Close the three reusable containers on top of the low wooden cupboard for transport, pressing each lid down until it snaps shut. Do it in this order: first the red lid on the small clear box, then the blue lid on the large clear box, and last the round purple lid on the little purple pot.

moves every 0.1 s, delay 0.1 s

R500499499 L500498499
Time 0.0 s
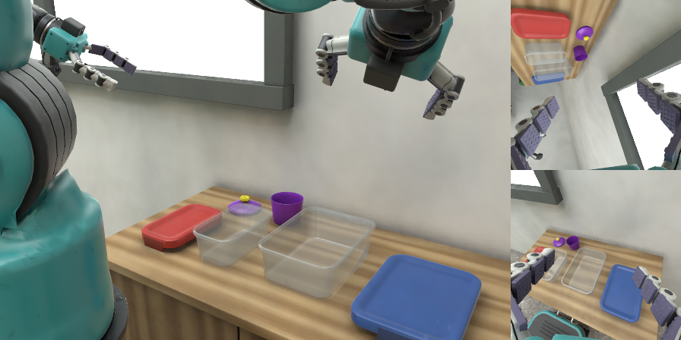C519 R538527392513555583591527468116e448434327 L432537493584555501507488599116e378441412

R499501499 L499501499
R499508499e501509500 L499508499e500510501
R499517499e501518500 L499517499e500519502
R500527499e504526501 L500527499e500527503
R500532499e506529501 L500532499e500531505
R500532499e506529501 L500532499e500531505
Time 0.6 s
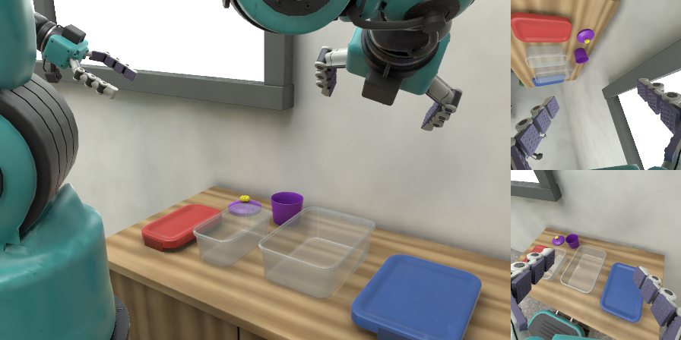C519 R538533392513555583591527468116e449440327 L432543493584555501507488599116e378447413

R500529499e503529500 L500529499e500530502
R499527499e501529500 L499527499e500529501
R499522499e496529499 L499522499e500528497
R499515499e494523499 L499515499e500521496
hold
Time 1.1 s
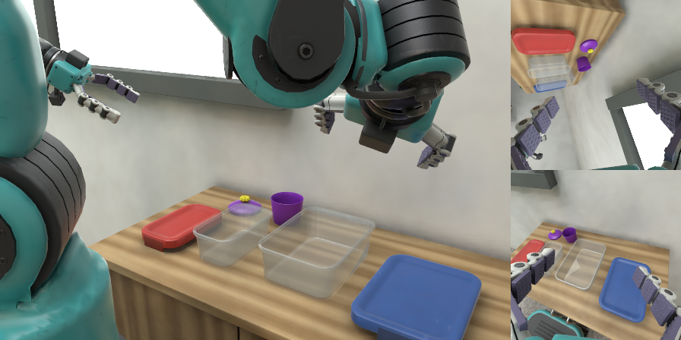C519 R538545392513555583591527468116e448451327 L432554493584555501507488599116e378458413

hold
hold
hold
L502502496503503503500
L505504492507507506500
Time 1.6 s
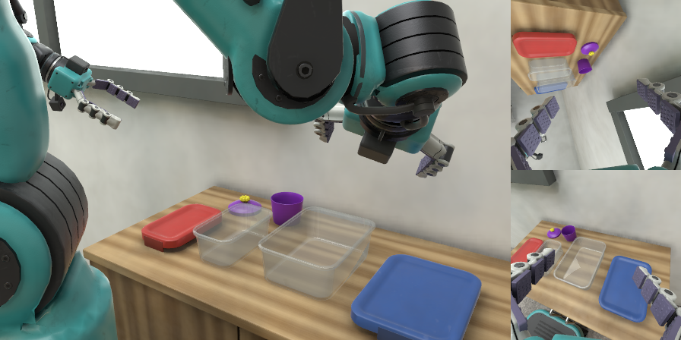C519 R538546392513555583591527468116e447452327 L432555493584555501507488599116e378459412

R500499499 L511510483515515513500
L517515475522524519500
L522521468529532524500
L525524464534538527500
L525525463536543527500
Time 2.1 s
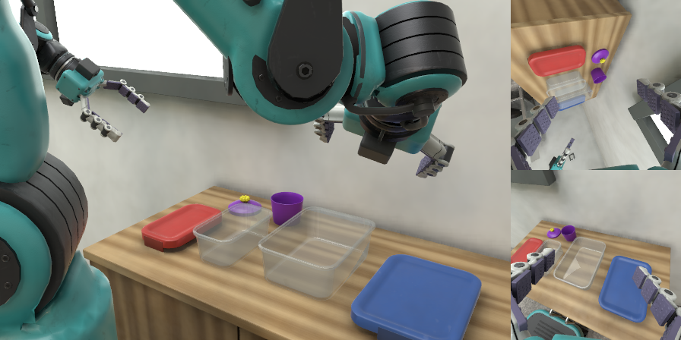C519 R538546392513555583591527468116e448452327 L438561485570571496537469588116e382457405

L526525462538546527497
L526525462538549527500
L526525462538551526500
L526524462538552525500
L526523463537553524500
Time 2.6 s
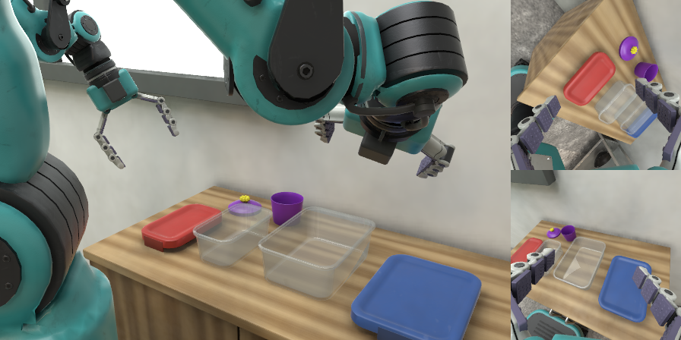C519 R538546392513555582591527468116e448452327 L448572471539592504589461525113e386454394

L525522465536552523500
L523520468533549521500
L518516474527540517500
L513510481519529512500
L507505489511517507500
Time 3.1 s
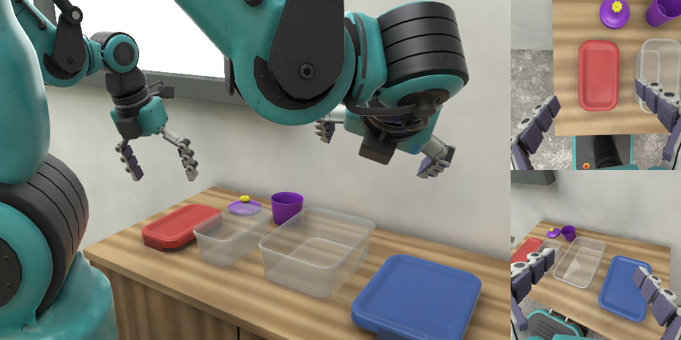C519 R538546392513555582591527468116e448452327 L457581458522594527588493453113e390454390

hold
L501500498
hold
hold
hold
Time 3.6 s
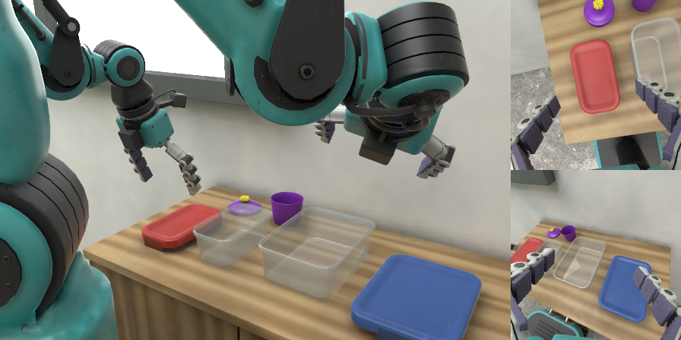C519 R538546392513555583591527468116e448452327 L459582456521593531583500444113e391454390

hold
L498498499
hold
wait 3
L503506507
L506515514499500500500
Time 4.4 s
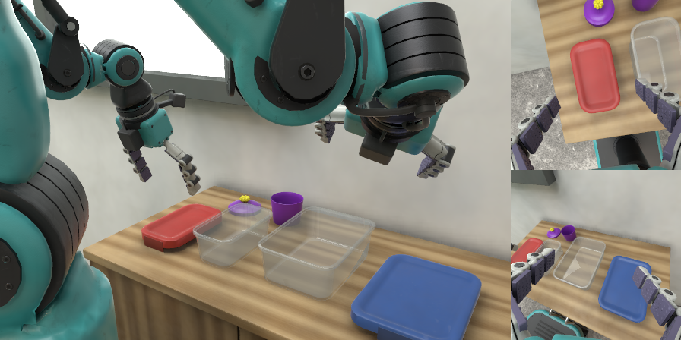C519 R538546392513555583591527468116e448452327 L459582456521593531583500444113e391454390

L509529520
L509539520498501501500
L507546514
L503547507
L501542502
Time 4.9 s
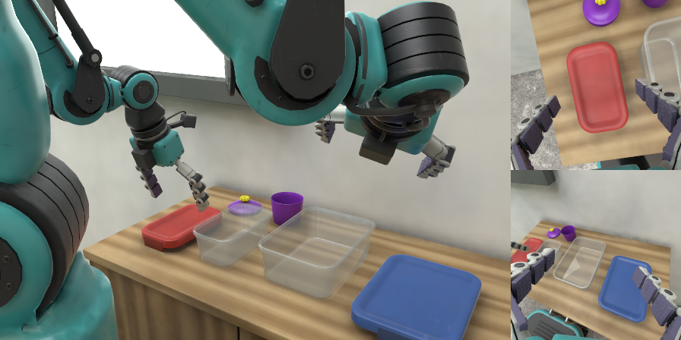C519 R538546392513555583591527468116e448452327 L462597463521593530582500443113e406462405

L499533500
L499520499
hold
hold
L499500500500500500460
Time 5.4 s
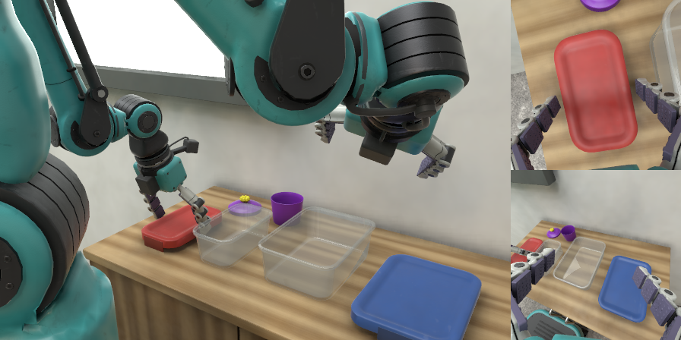C519 R538546392513555583591527468116e448452327 L462605463521593530582500443113e413467411

L499499500500500500460
L499499500500500500460
L499499500500500500460
L499499500500500500490
L499498500500500500490
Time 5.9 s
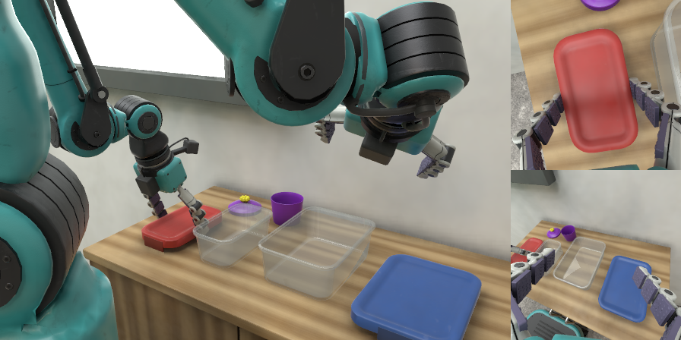C519 R538546392513555583591527468116e448452327 L462606463520593530582500443096e413467411

L499498500500500500490
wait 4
L499487499
L499474499
L499458499
L500449498500500500500
L510451493500500501500
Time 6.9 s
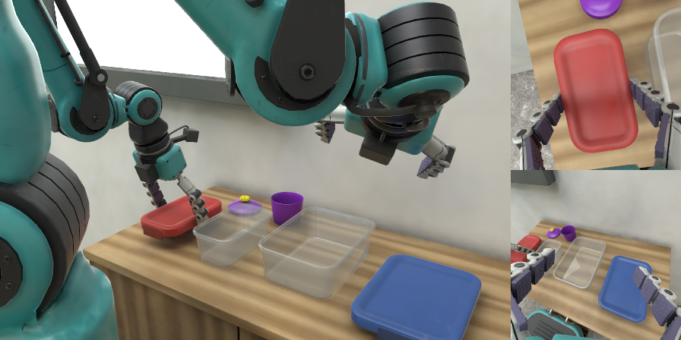C519 R538546392513555583591527468116e448452327 L462596463520594529582500443096e406461404

L522458485500500503500
L538473476501501505500
L549486468501501507500
L555495464500501508500
L555499464499501508500
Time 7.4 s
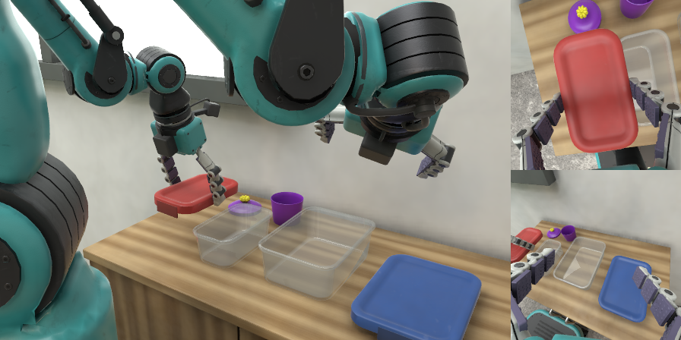C519 R538546392513555583591527468116e448452327 L473586456514594530582505443096e403458396

L547500468499501506500
L537500475499501505500
L523500484
hold
L504499496
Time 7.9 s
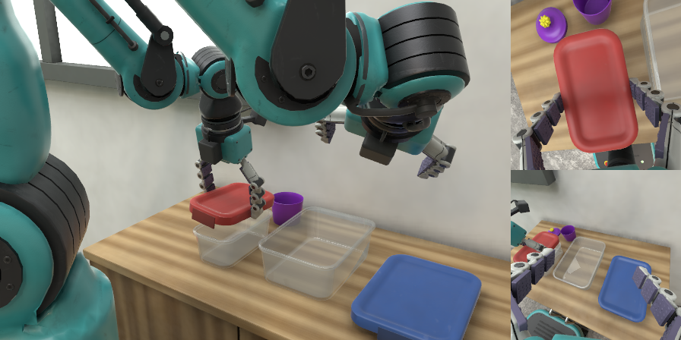C519 R538546392513555583591527468116e448452327 L490586445507596529581512442096e414462395

hold
hold
hold
L499504500
L499509500500501500500
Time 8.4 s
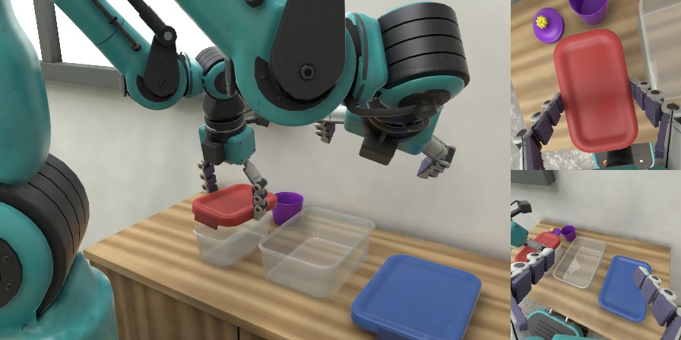C519 R538546392513555583591527468116e448452327 L490586445507596529581512442096e414462395

L499513500
L499512500
L498508498
L497504497501500500500
L496503497503500498500
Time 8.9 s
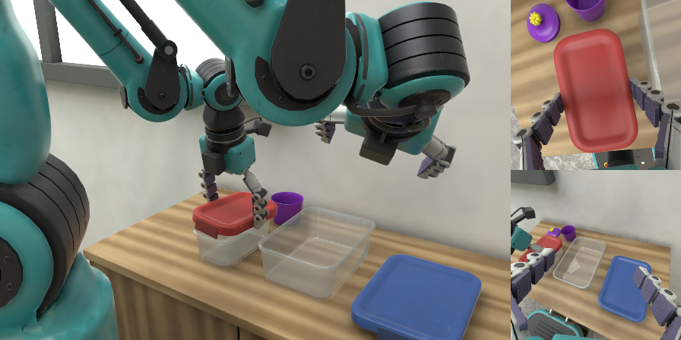C519 R538546392513555583591527468116e448452327 L490591445507596529580512441096e417464396

L496504498505500497500
L495503499505500497500
L494502501503500497500
L494502502500500494500
L494504502498499491500
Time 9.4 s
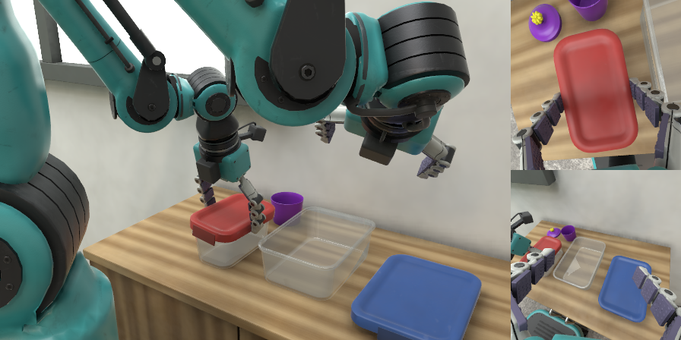C519 R538546392513555583591527468116e448452327 L488593444511594533581511442096e417464395

L495506502496500490500
L497507501496500491500
L498508500
L499509500
L498508500
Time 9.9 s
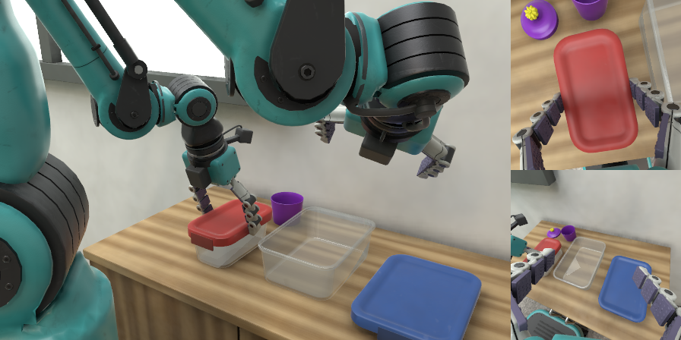C519 R538546392513555583591527468116e448452327 L488595445521593529581500442096e416464397

L499508500
hold
L499507500
L499503500
L499498500
L499494500
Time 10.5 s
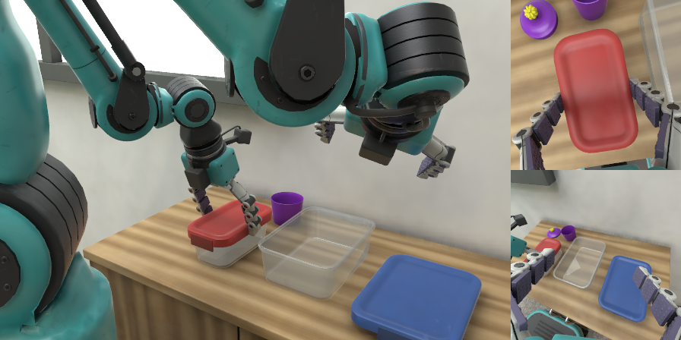C519 R538546392513555583591527468116e448452327 L487596445521593529581500442096e416464398

L499491500
L499490500
hold
hold
hold
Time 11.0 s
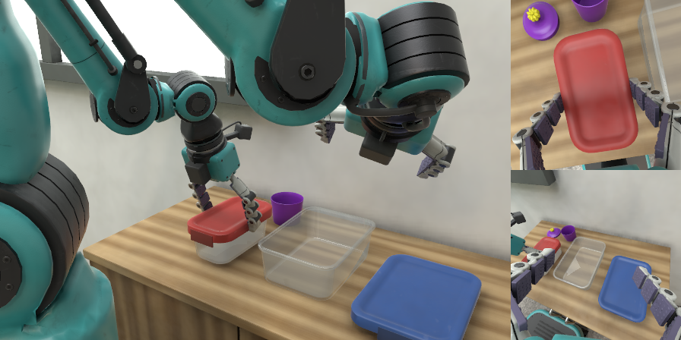C519 R538546392513555583591527468116e448452327 L488593445520593529581500442096e415463397

hold
L499501499
L499504499
L499505500
L499504500500500500517
hold
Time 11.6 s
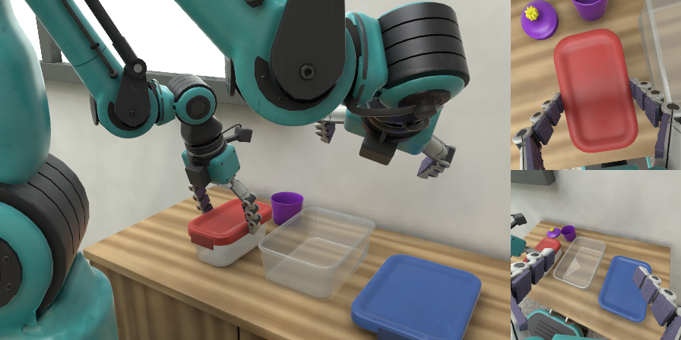C519 R538546392513555583591527468116e448452327 L488595445520593529581500442098e416464397

hold
hold
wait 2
R500500499499497495496 L499494500
R503502499497492489484 L499487500
R507506498493484477500 L499475499
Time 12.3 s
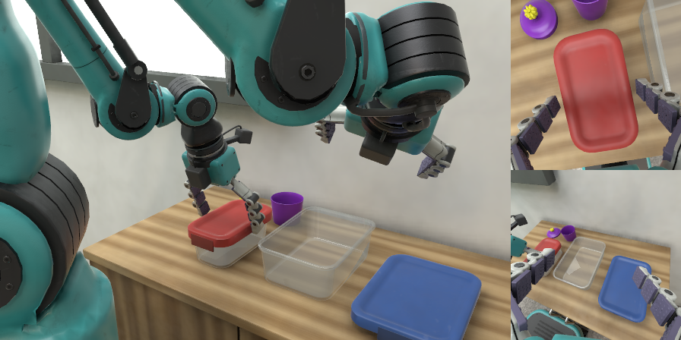C519 R538546392513555583591527468115e448452327 L488595445520593529581500442113e416464397

R512510497489476466486 L501465497500501500490
R515514496486468456500 L512463490501504501500
R518516495484462451482 L523468482503510503467
R519517494482459449500 L535479475506519505500
R520518494482456448483 L542489470508528508460
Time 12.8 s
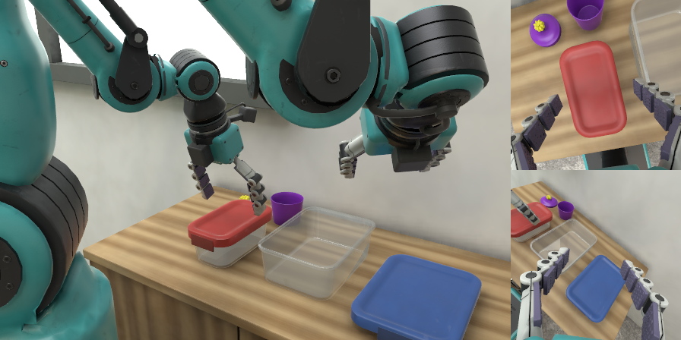C519 R543551391512562578597475504071e455452328 L492583442520594529578503438088e409460392

R520518494482455448500 L546496468510535510474
R520518495482453449483 L547498466511539511460
R520517495482452451500 L547499466512541512474
R520517495481451452483 L547499466512541512460
R519517495481449453500 L547499466512541512473
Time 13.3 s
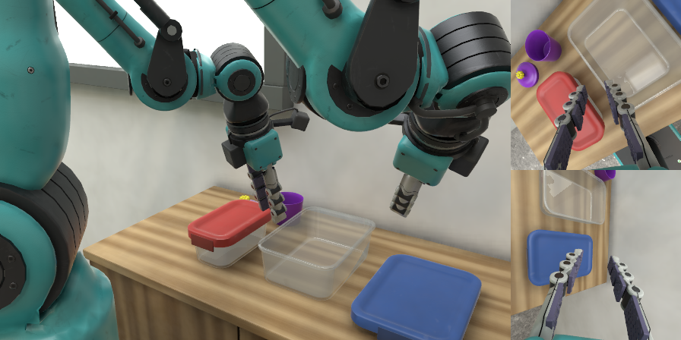C519 R552559389513572569541433562040e464453330 L509582429521592532540522411024e418463388

R519517495481448454483 L547500466512541512500
R520517495481447455500 L547499466513541513500
R520518494481446457482 L546500466513541513500
R520518494481445458500 L544499468513539512500
R520518495481444459500 L541499470512536511500
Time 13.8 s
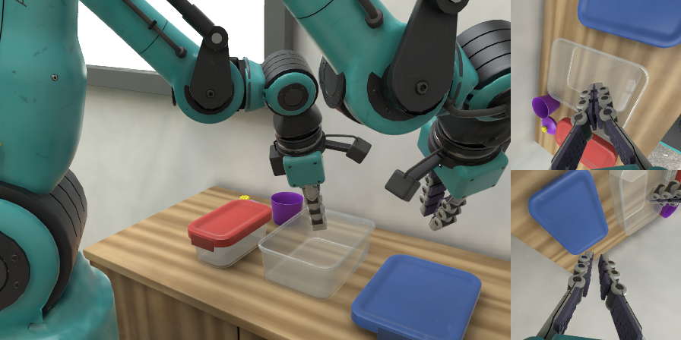C519 R559566387514579559460450577003e470455332 L526582417523591535489539408000e427468384

R519517495480443461500 L532499476509529508500
R520517495480442462500 L523499483507521506500
R520517495479442464500 L513498490504512503500
R520517495479441465500
R520517495479440466500 L501498498
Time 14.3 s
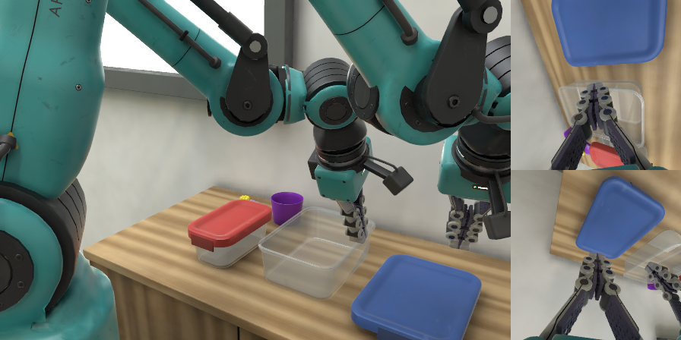C519 R568574385516587547402508519000e480458335 L539583408527589537451546426000e434473380

R519516495479439468500
R519516495480441471500
R517514495481445474500
R513511496484456480500
R509508497488468485500
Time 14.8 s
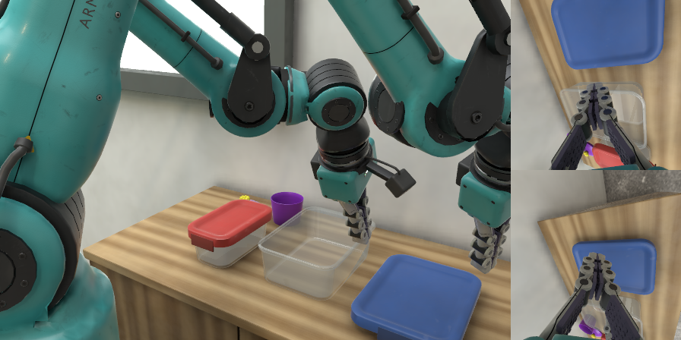C519 R576581383519591537429539441000e487461338 L539583408527589537451546426000e434473380

R505503498493482491500
R502501499
hold
hold
hold
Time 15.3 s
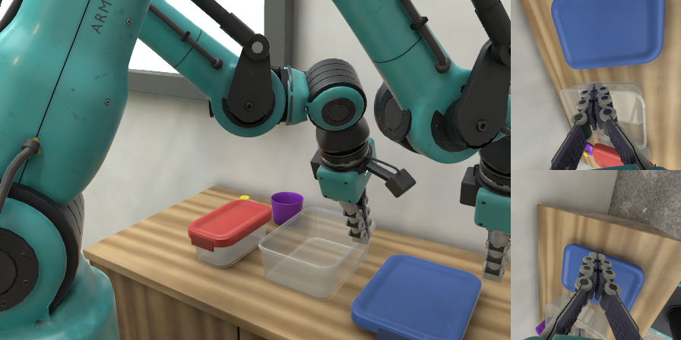C519 R578583382521592533447539425000e488462339 L539583408527589537451546426000e434473380

R499498499500500500500
hold
R500502502 L501502502
R503508506 L503509506
R504519508 L505520508
R504529507 L505531507
R502537504 L503537504
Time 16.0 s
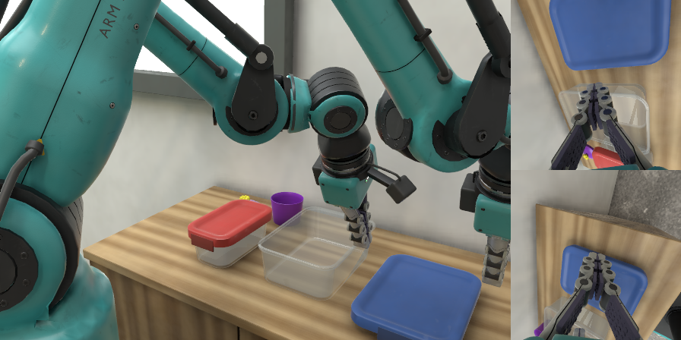C519 R579588384521592533447539425000e493464341 L541588410527589537451546426000e437476381

R500539502 L501539502
R499535501 L499535501
R499529500 L498529500
R497520501 L499521499
R494511503 L502511497
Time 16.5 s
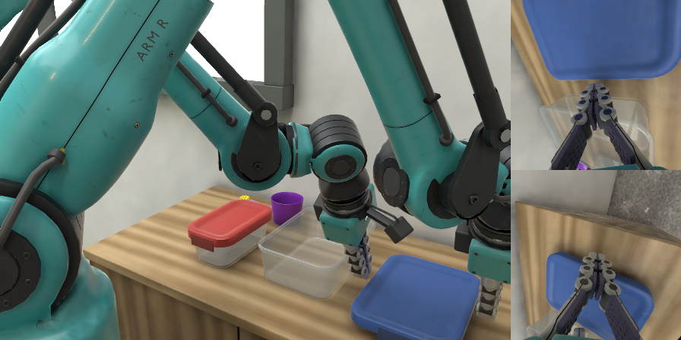C519 R580601385521592533447540425000e501470343 L541601410527589537451546426000e443482382

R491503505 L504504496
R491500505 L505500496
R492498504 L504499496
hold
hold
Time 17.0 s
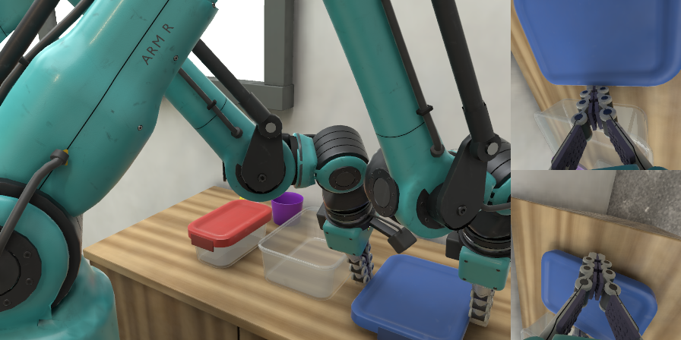C519 R578603386522592533447539425000e503472345 L542603410526589538451546426000e445485381

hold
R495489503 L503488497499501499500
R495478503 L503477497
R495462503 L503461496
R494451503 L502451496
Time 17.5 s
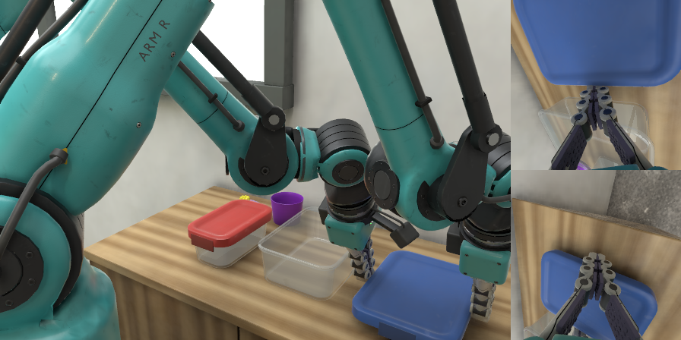C519 R578599386522592532447539425000e499469344 L542598410526589538450546426000e443482381

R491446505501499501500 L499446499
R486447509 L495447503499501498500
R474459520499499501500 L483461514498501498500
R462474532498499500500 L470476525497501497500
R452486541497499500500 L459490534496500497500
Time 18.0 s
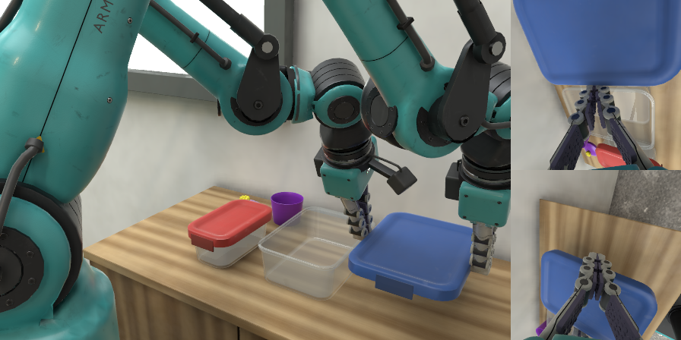C519 R575582388522592531447538424000e488462341 L539582413526589537450545426004e435474382

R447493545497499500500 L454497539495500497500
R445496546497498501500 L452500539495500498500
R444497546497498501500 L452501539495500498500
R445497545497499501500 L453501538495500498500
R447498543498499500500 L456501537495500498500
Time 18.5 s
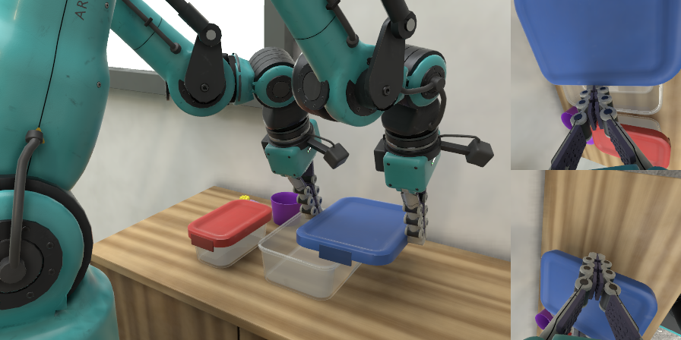C519 R555580406523594526448534422000e475458345 L519582430527591532451541423000e422465389

R454498537498499501500 L462501531
R463498529499499501500 L471500523
R475498519 L483499513
hold
R491498506
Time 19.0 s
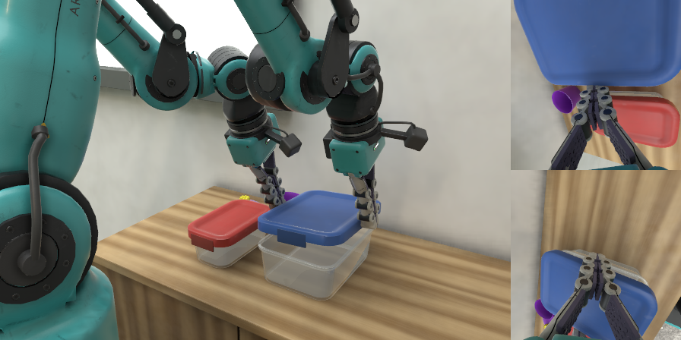C519 R543580416524594523449532421000e471457348 L508583440527592529452539422000e416463393

hold
hold
R494504504 L502504498498501498500
R495510504500499500500 L503510498498501497500
R495514504 L503514498
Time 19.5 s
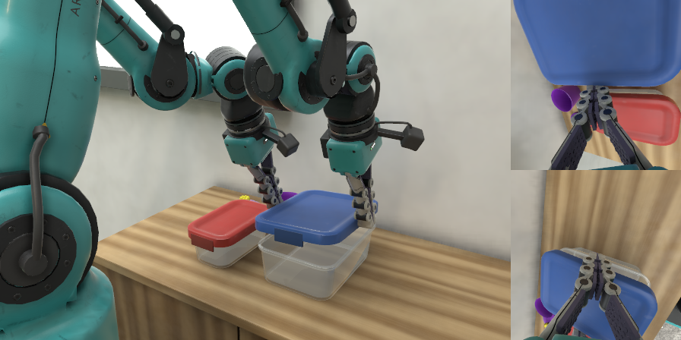C519 R543581417524594523449532421000e472458349 L507584441528592529452539422000e416463393

R495513503 L503513497
R494508501 L502508495
R493504499 L501504493
R493503498503499500500 L501502492501500497500
R493504498505499499500 L502503492503500496500
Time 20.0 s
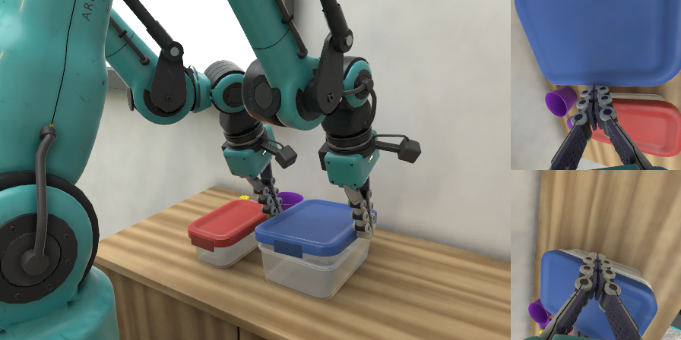C519 R543585417525594523449533420000e474459351 L507588440528591529452539422000e419465394

R495504497505499498500 L504503492503501496500
R498503497504500499500 L506501492502501497500
R499505498505500502500 L507500493503501499500
R499509499506500505500 L507500493504501501500
R497511500506499506500 L507501493505501503500
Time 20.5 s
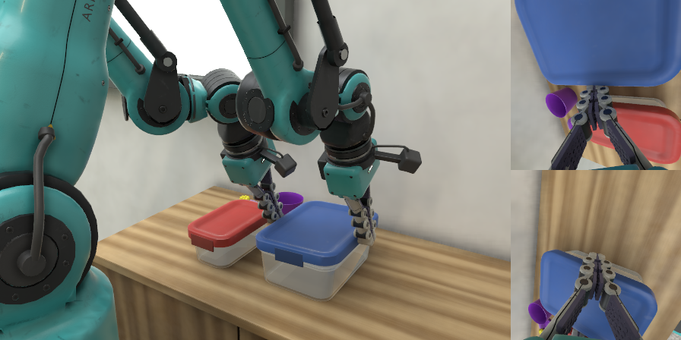C519 R543588415527592528450538422000e475459350 L508590439530589533453544424000e420465393

R495511502505499505500 L507503493
R493509503 L507504494502501501500
R492507504502499503500 L506504494
R492505505 L506504494499501499500
R492505505
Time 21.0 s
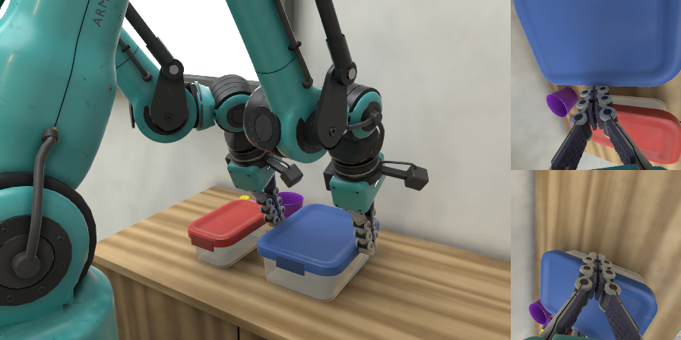C519 R544591414524592532448540424000e479461352 L508591438526589538451546426000e423467392

L507504494
hold
R493501504 L506501495
R495498503 L504498496
R495494503 L504494496
R495491503 L503491497
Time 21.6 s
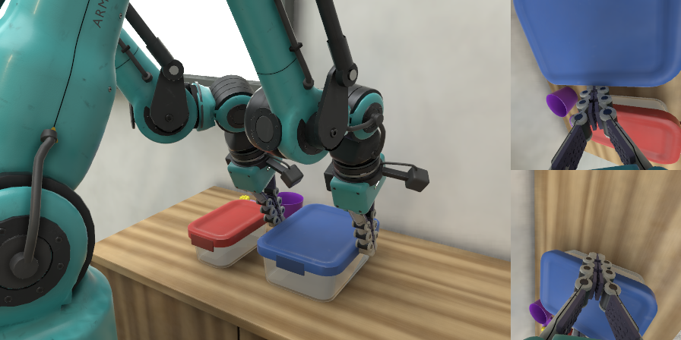C519 R544591414523592532448539424000e479461352 L508591438526589538451546426000e423467392

R495490502 L503490497
hold
hold
hold
hold
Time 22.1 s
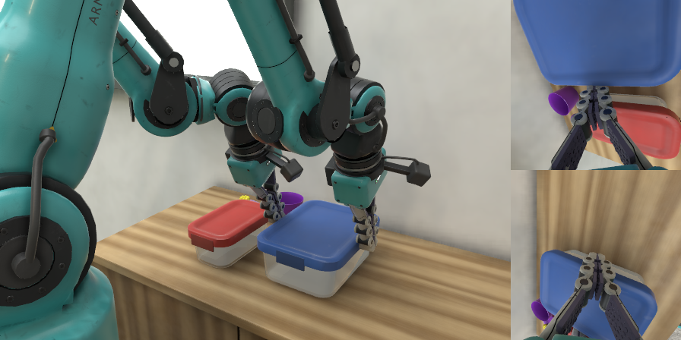C519 R544589414522592532448539424000e478460351 L508589438526589537451546426000e421466392

R495501502 L503501496
R495505502 L503504496
R495506503 L503505496
R496505503 L503504497
R497502501 L501501498
R499500499 L498499499
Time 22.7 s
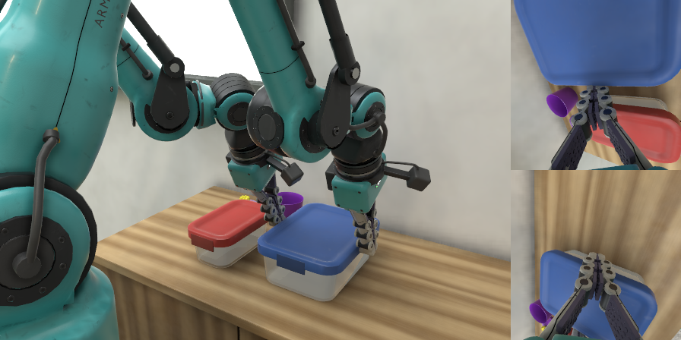C519 R544591415522592532448539424000e479461352 L508591438526589538451546426000e423467392

R502500497 L496499501
R504499496 L494498503
R504495496 L493492503
R502489498 L495484503
R500480499 L495469504
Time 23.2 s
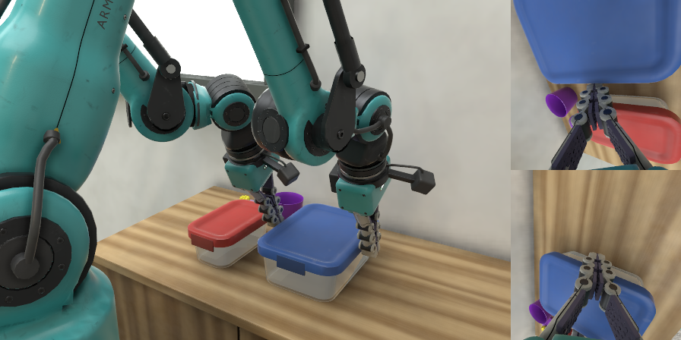C519 R545592414521592533448539424000e480461352 L507591439527589537451546426000e422466393

R499471499500500500515 L494458510499497499510
R500464498 L486462526496490496500
R501459498500500499540 L478475544493480492526
R504457497500500499540 L472489559487466486500
R506457496500500499540 L470497566483454481521
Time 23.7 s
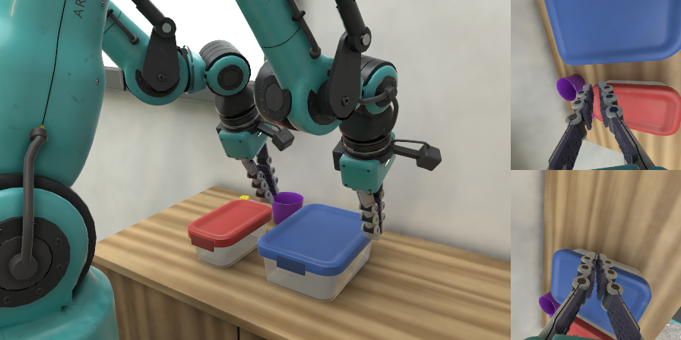C519 R546580413521592532448539424023e471456344 L503579447527590535462544418026e411461394

R507458494501500500540 L468501567480445477500
R507461494501500500540 L468502567479441476500
R506469495501500500540 L469502564479441476500
R505477496500500499529 L471502560481445478500
L477501547485455482500
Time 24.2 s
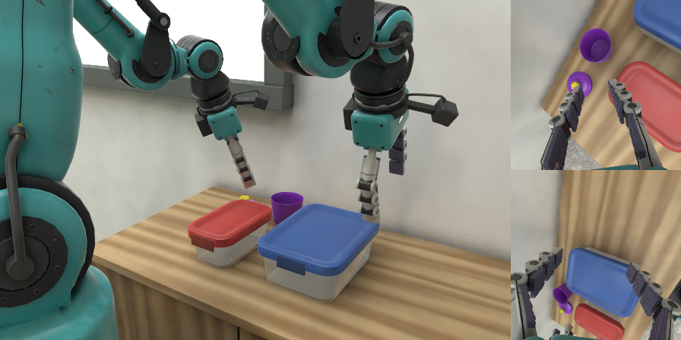C519 R549566411521592533448539424106e464454338 L492580473530590531538518409042e409462404

R501492498 L483500534489468487500
L490499519494481492500
hold
hold
hold
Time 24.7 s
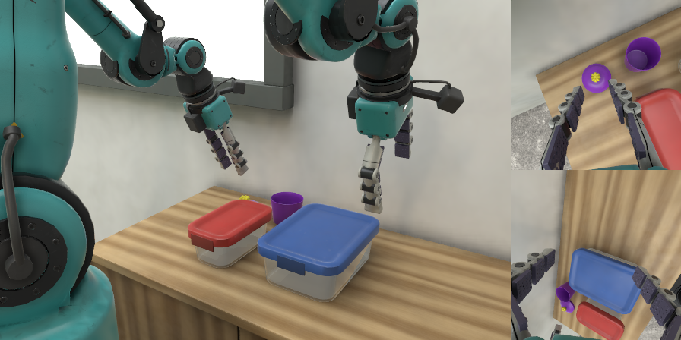C519 R549563411521592533448539424116e463454337 L487580484532590530569500428042e408463408

hold
L499499500
hold
hold
R498497499
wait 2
R499498500
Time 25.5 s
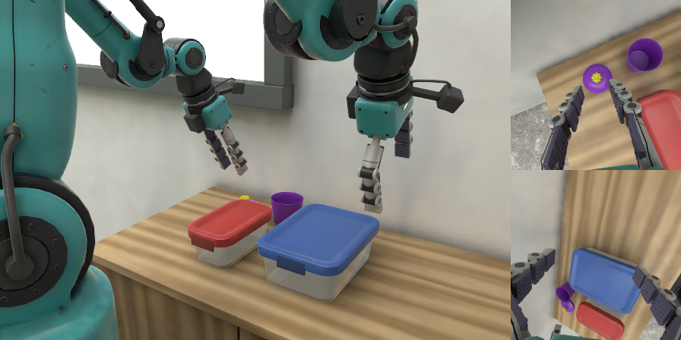C519 R549563411521592533448539424116e463454337 L487580485532590531570500428042e408463408

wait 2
L502506503
L506515506
L510528511
L513537514
L512541513
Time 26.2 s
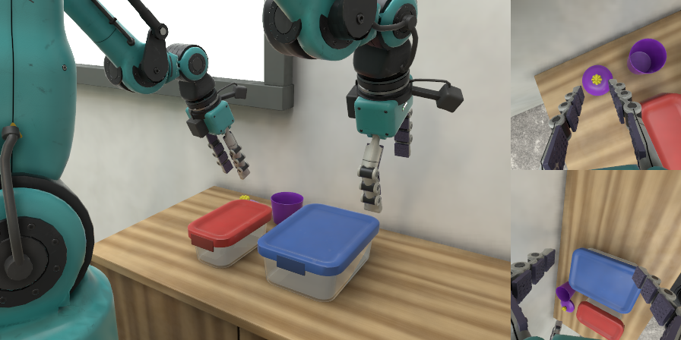C519 R549563411521592533448539424116e463454337 L489586487532590531570500428042e413468413

L509540509
L505534505
L502526502
L500516500
hold
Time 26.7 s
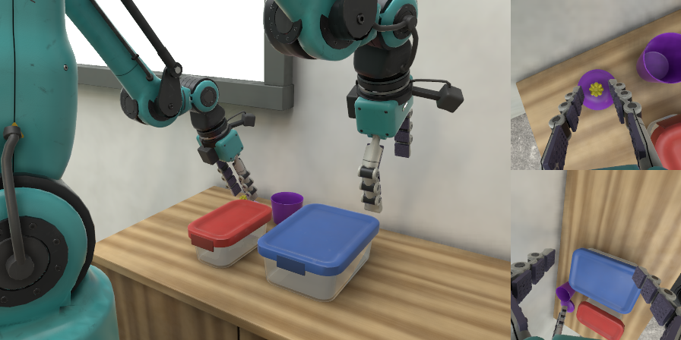C519 R549563411521592533448539424116e463454337 L492599490532590531570500428042e419475419

hold
L499499500500500500460
L499499500500500500460
L499498500500500500460
L499498500500500500460
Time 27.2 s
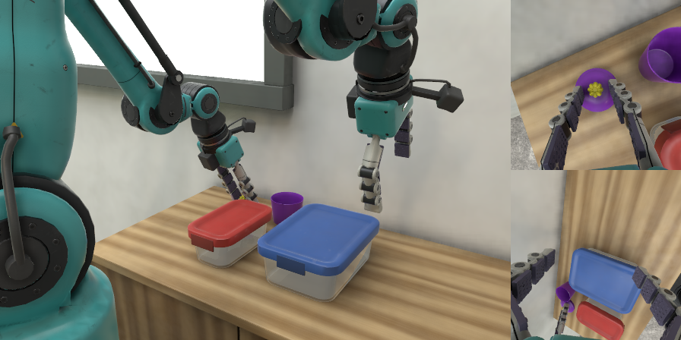C519 R549563411521592533448539424116e463454337 L492602490532590531570500428033e420476420

hold
hold
hold
hold
L499489500
L499478500
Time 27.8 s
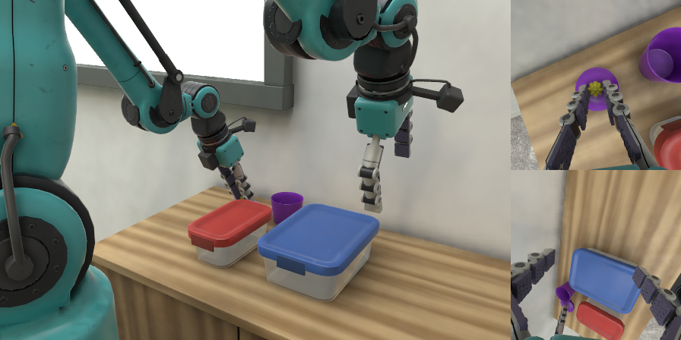C519 R549563411521592533448539424116e463454337 L492601490531590531570500428022e420476420

L499463499
L500454498500500500500
L507452495499500501500
L517457490498500502500
L531471483496500504500
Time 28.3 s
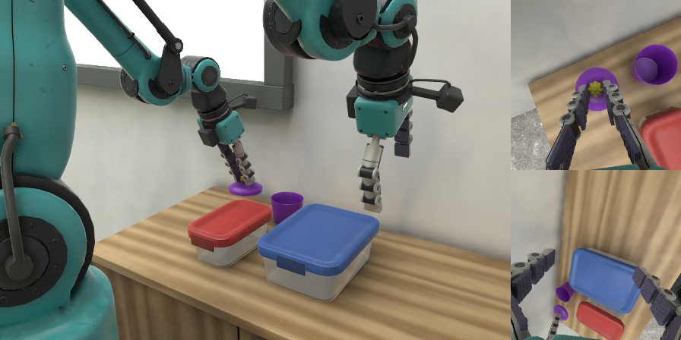C519 R549563411521592533448539424116e463454337 L493587489531590530570500428022e415470415

L543484476494500506500
L550494473493500507500
L550499472493500507500
L543500475494500506500
L533500480495500504500
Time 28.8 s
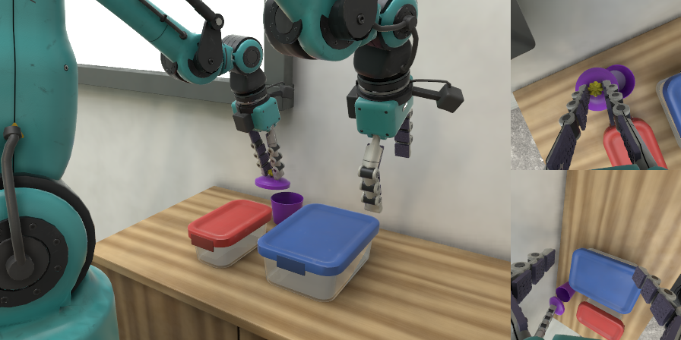C519 R549563411521592533448539424116e463454337 L511583479522595522570501428022e423473411

L520499487
L510499494498500501500
hold
L500498499
hold
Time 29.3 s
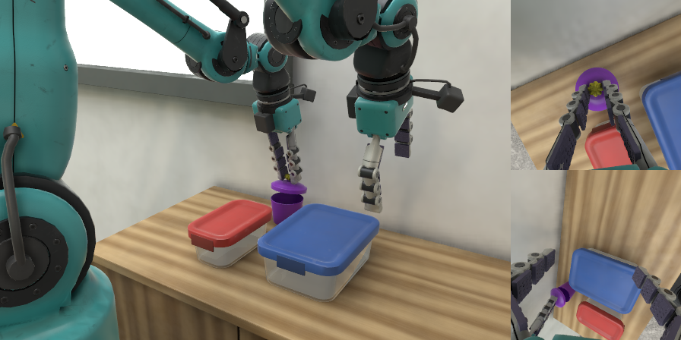C519 R549563411521592533448539424116e463454337 L517583476519596519570500428022e426476411

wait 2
L499503500
L498508499
L498511499
L499510499
L499506496
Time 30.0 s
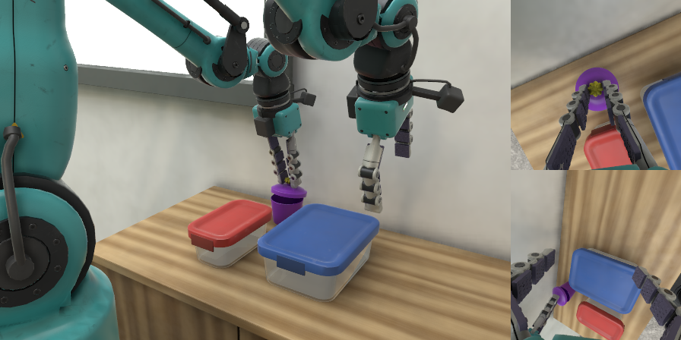C519 R549563411521592533448539424116e463454337 L516586476520596519570500428022e427477412

L498503494
L495501494501500499500
L492500496502500498500
L492501497504500496500
L493502497506500493500
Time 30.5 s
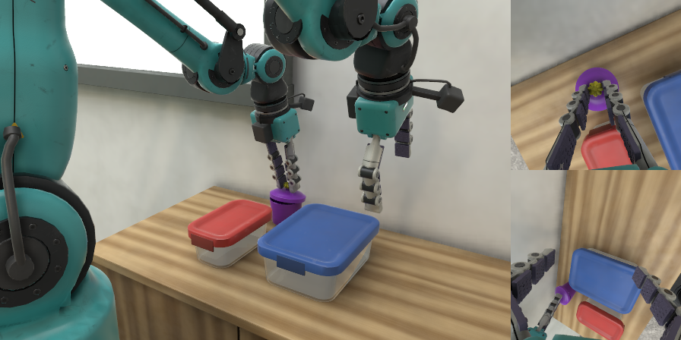C519 R549563411521592533448539424116e463454337 L515587474521595521570501428022e427475411

L495503497508500492500
L496504496508500492500
L497504497506500493500
L498505497
L498508499
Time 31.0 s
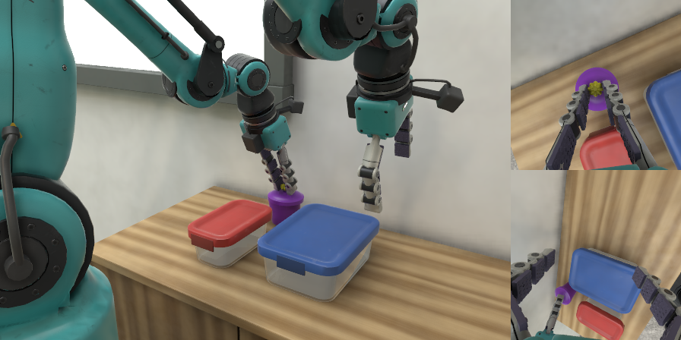C519 R549563410521592533448539424116e463454337 L514588473530590531570501428022e424472408

L499511500
L499513500499500499500
L500514500
hold
L500513501
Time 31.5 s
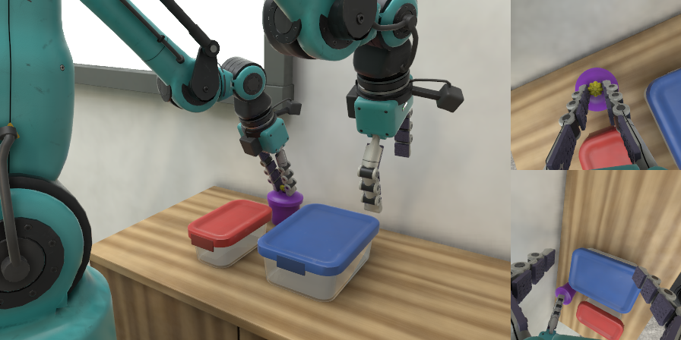C519 R549563410521592533448539424116e463454337 L514588473531589533570502428022e425473408

L500509502
L500504502
L500500501
R499498500 L499497501
L499496500
hold
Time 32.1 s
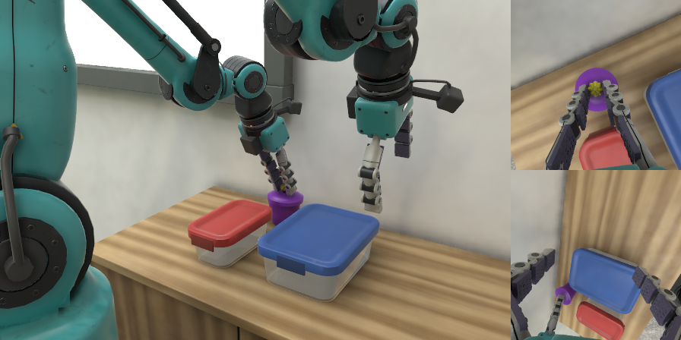C519 R549563411521592533448539424116e463454337 L514588473531590531570501428022e424472408

hold
hold
hold
hold
L499489500
L499482501499500501500
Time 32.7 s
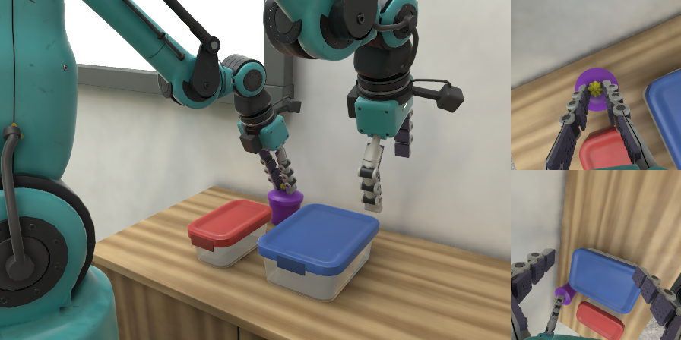C519 R549563411521592533448539424116e463454337 L514588473531590531570500428022e424472408

L501481503495500504500
L502487505492500507500
L504493506491500508500
L504497506491500508500
hold
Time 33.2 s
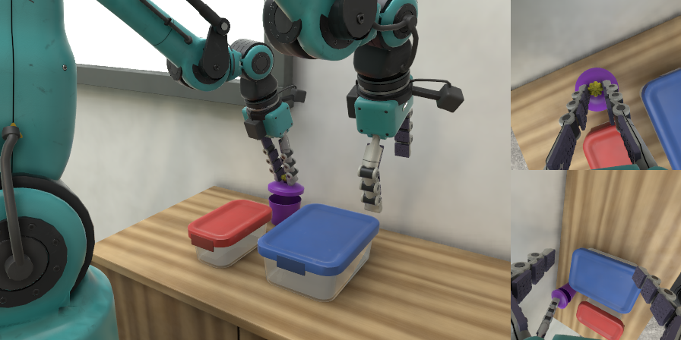C519 R549563411521592533448539424116e463454337 L515583475525594524570500428022e424473410

hold
hold
L499498500
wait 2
L498503499
L498508499
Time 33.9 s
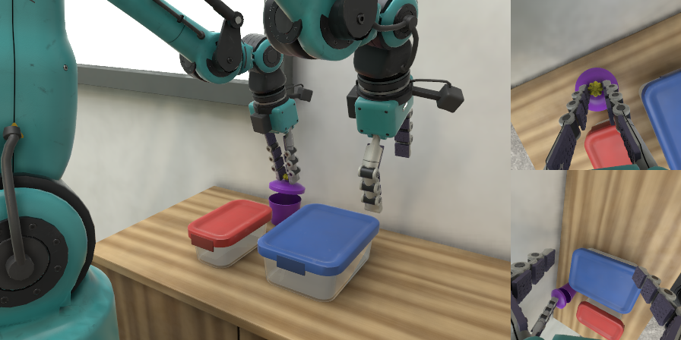C519 R549563411521592533448539424116e463454336 L515583475521596520570499428022e425474411

L498511499
L499511499
L499507496
L499504493
L496501494500500499500
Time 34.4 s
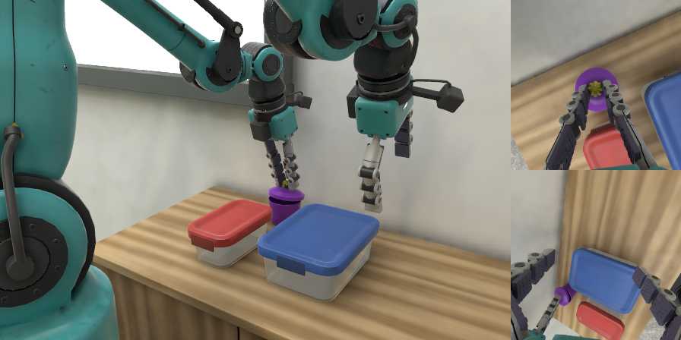C519 R549563411521592533448539424116e463454336 L515587475521596520570499428022e426475411

L492500496501500498500
L491500497504500495500
L492502497507500493500
L494503496508500492500
L496503496508500492500
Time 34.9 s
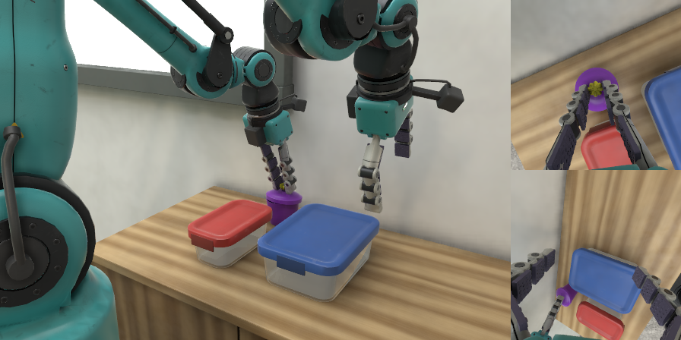C519 R549563411521592533448539424116e463454337 L513587473525594523570499428022e425473410

L497504497506500494500
L498505499504500495500
L499509500
L500513501
L500515502
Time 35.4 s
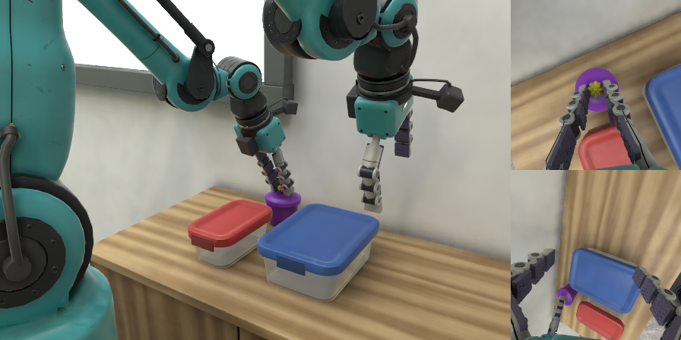C519 R549563410521592533448539424116e463454337 L512588472532589532570500428022e423471408

L501517502
hold
L501516502
L501511502
L501505503
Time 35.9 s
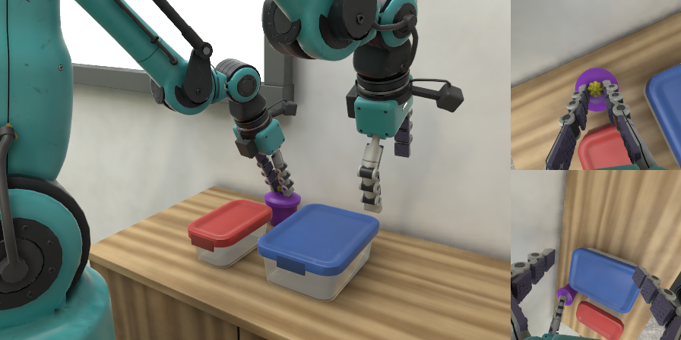C519 R549563410521592533448539424116e463454337 L512588472532588534570502428022e424472408

L501500503
L500497502
L500496501
hold
L499497500
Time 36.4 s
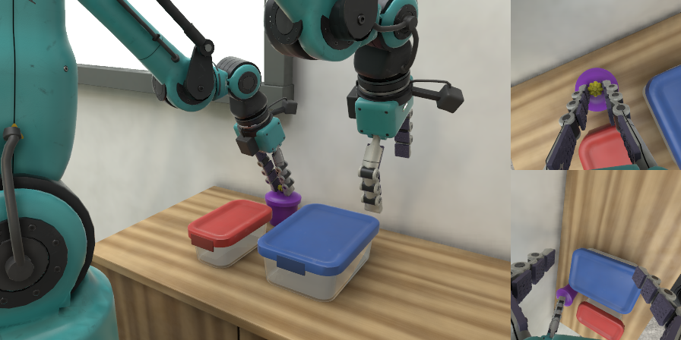C519 R549563411521592533448539424116e463454337 L512588472533589531570499428022e423471408

hold
hold
hold
L499497500
L498496500
L498496500501500500500
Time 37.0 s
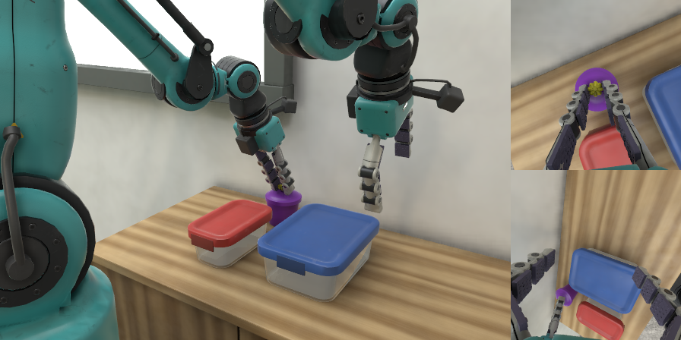C519 R549563411521592533448539424116e463454337 L512587472533589531570499428022e422471408

L498498500
L498500500
L498503500
L499505500
L499506500
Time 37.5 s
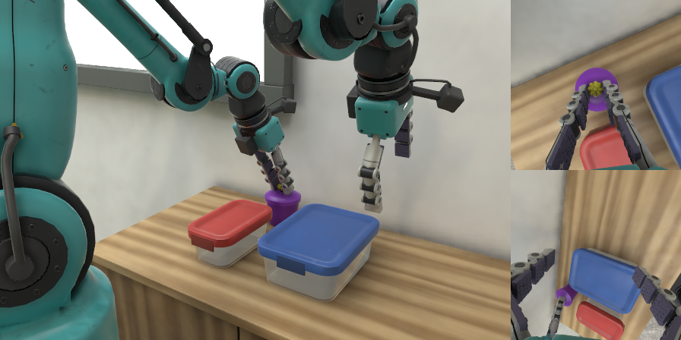C519 R549563411521592533448539424116e463454337 L512588472533589532570500428022e422471407

L499507500
L499507500
L499507500
L499508500
hold
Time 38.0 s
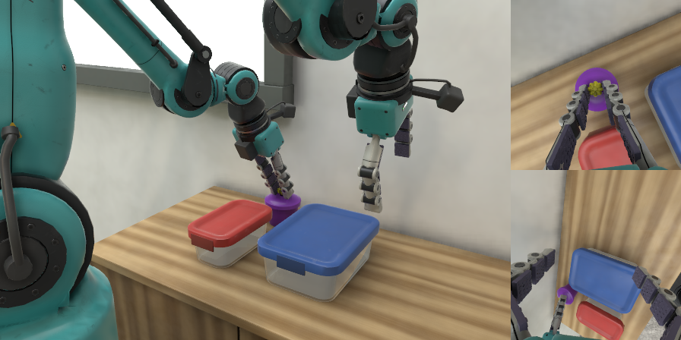C519 R549563410521592533448539424116e463454337 L512590472534588532570500428022e424472408

hold
hold
L499502500
L499498500
L499493500
L499490500
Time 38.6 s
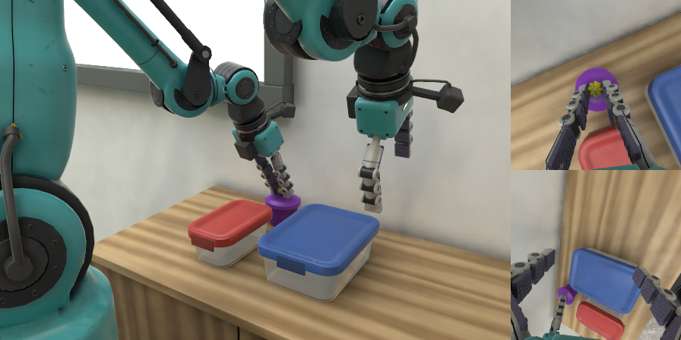C519 R549563411521592533448539424116e463454337 L512590472534589532570499428022e423472408

L499490500
hold
hold
hold
hold
L499501500
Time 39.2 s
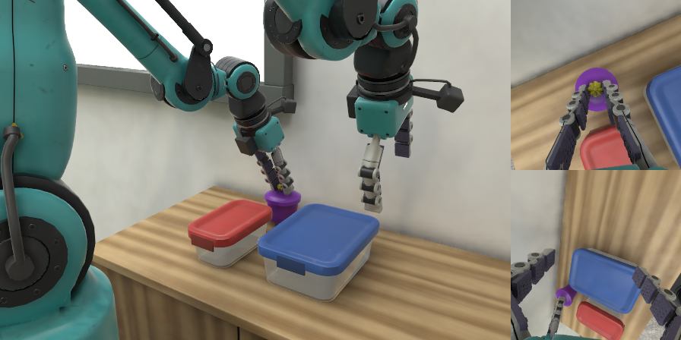C519 R549563411521592533448539424116e463454337 L512588472533589532570500428022e422471407

L498504499501500499500
L499505499
L499504499501500499524
L499502500500500500500
hold
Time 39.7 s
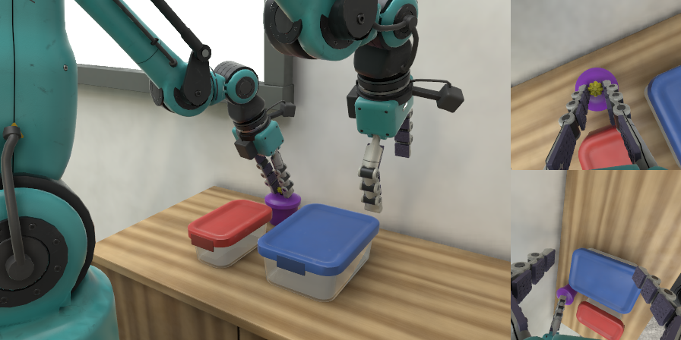C519 R549563411521592533448539424116e463454337 L512589472534588533570500428038e423472408

hold
hold
hold
L499491499
L498481499500500500503
L494464497
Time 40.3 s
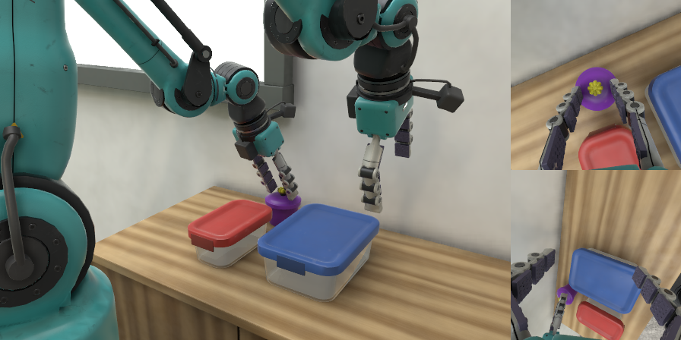C519 R549563411521592533448539424116e463454337 L512589472533589532570500428046e423472408

L486450495500500500537
L468447488
L450451481500500499540
L438458476500500499532
L437465476
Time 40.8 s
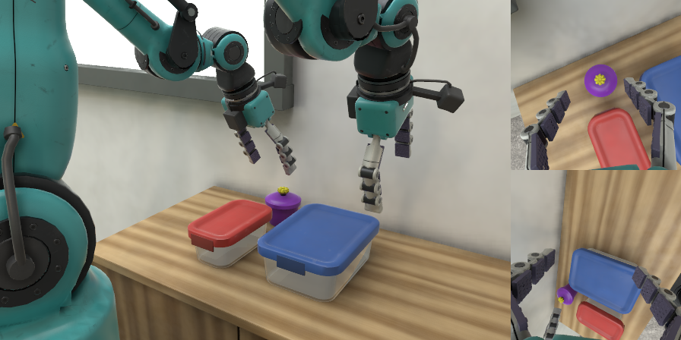C519 R549563411521592533448539424116e463454337 L503572469533589532570500428105e406460398

L448473480
L462482486
L477489492
hold
hold
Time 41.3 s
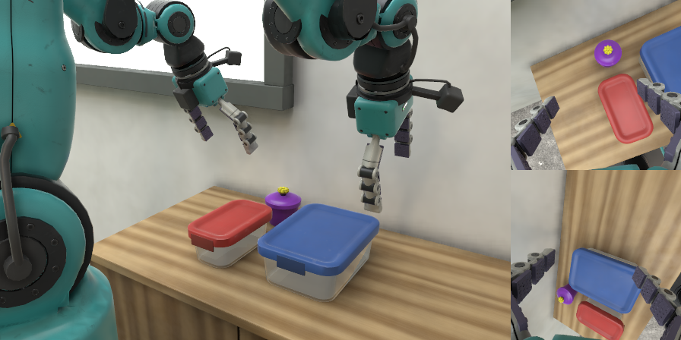C519 R549563411521592533448539424116e463454337 L486563463534588532570499428116e393455390

hold
hold
hold
hold
hold
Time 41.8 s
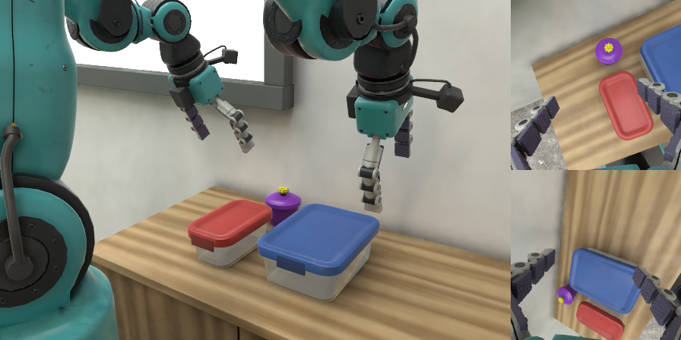C519 R549563411521592533448539424116e463454337 L485563462534588532570499428116e392454389

hold
hold
hold
hold
hold
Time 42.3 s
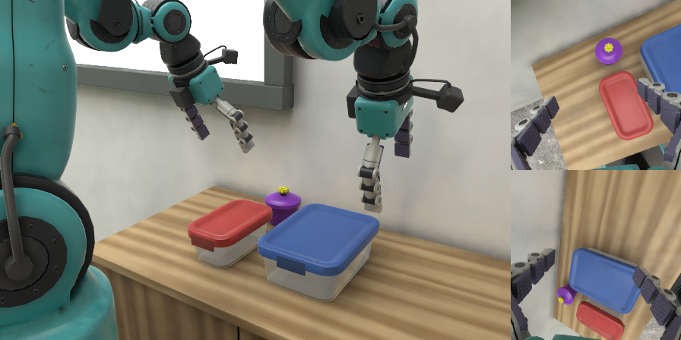C519 R549563411521592533448539424116e463454337 L485563462534589532570500428116e392454389

done
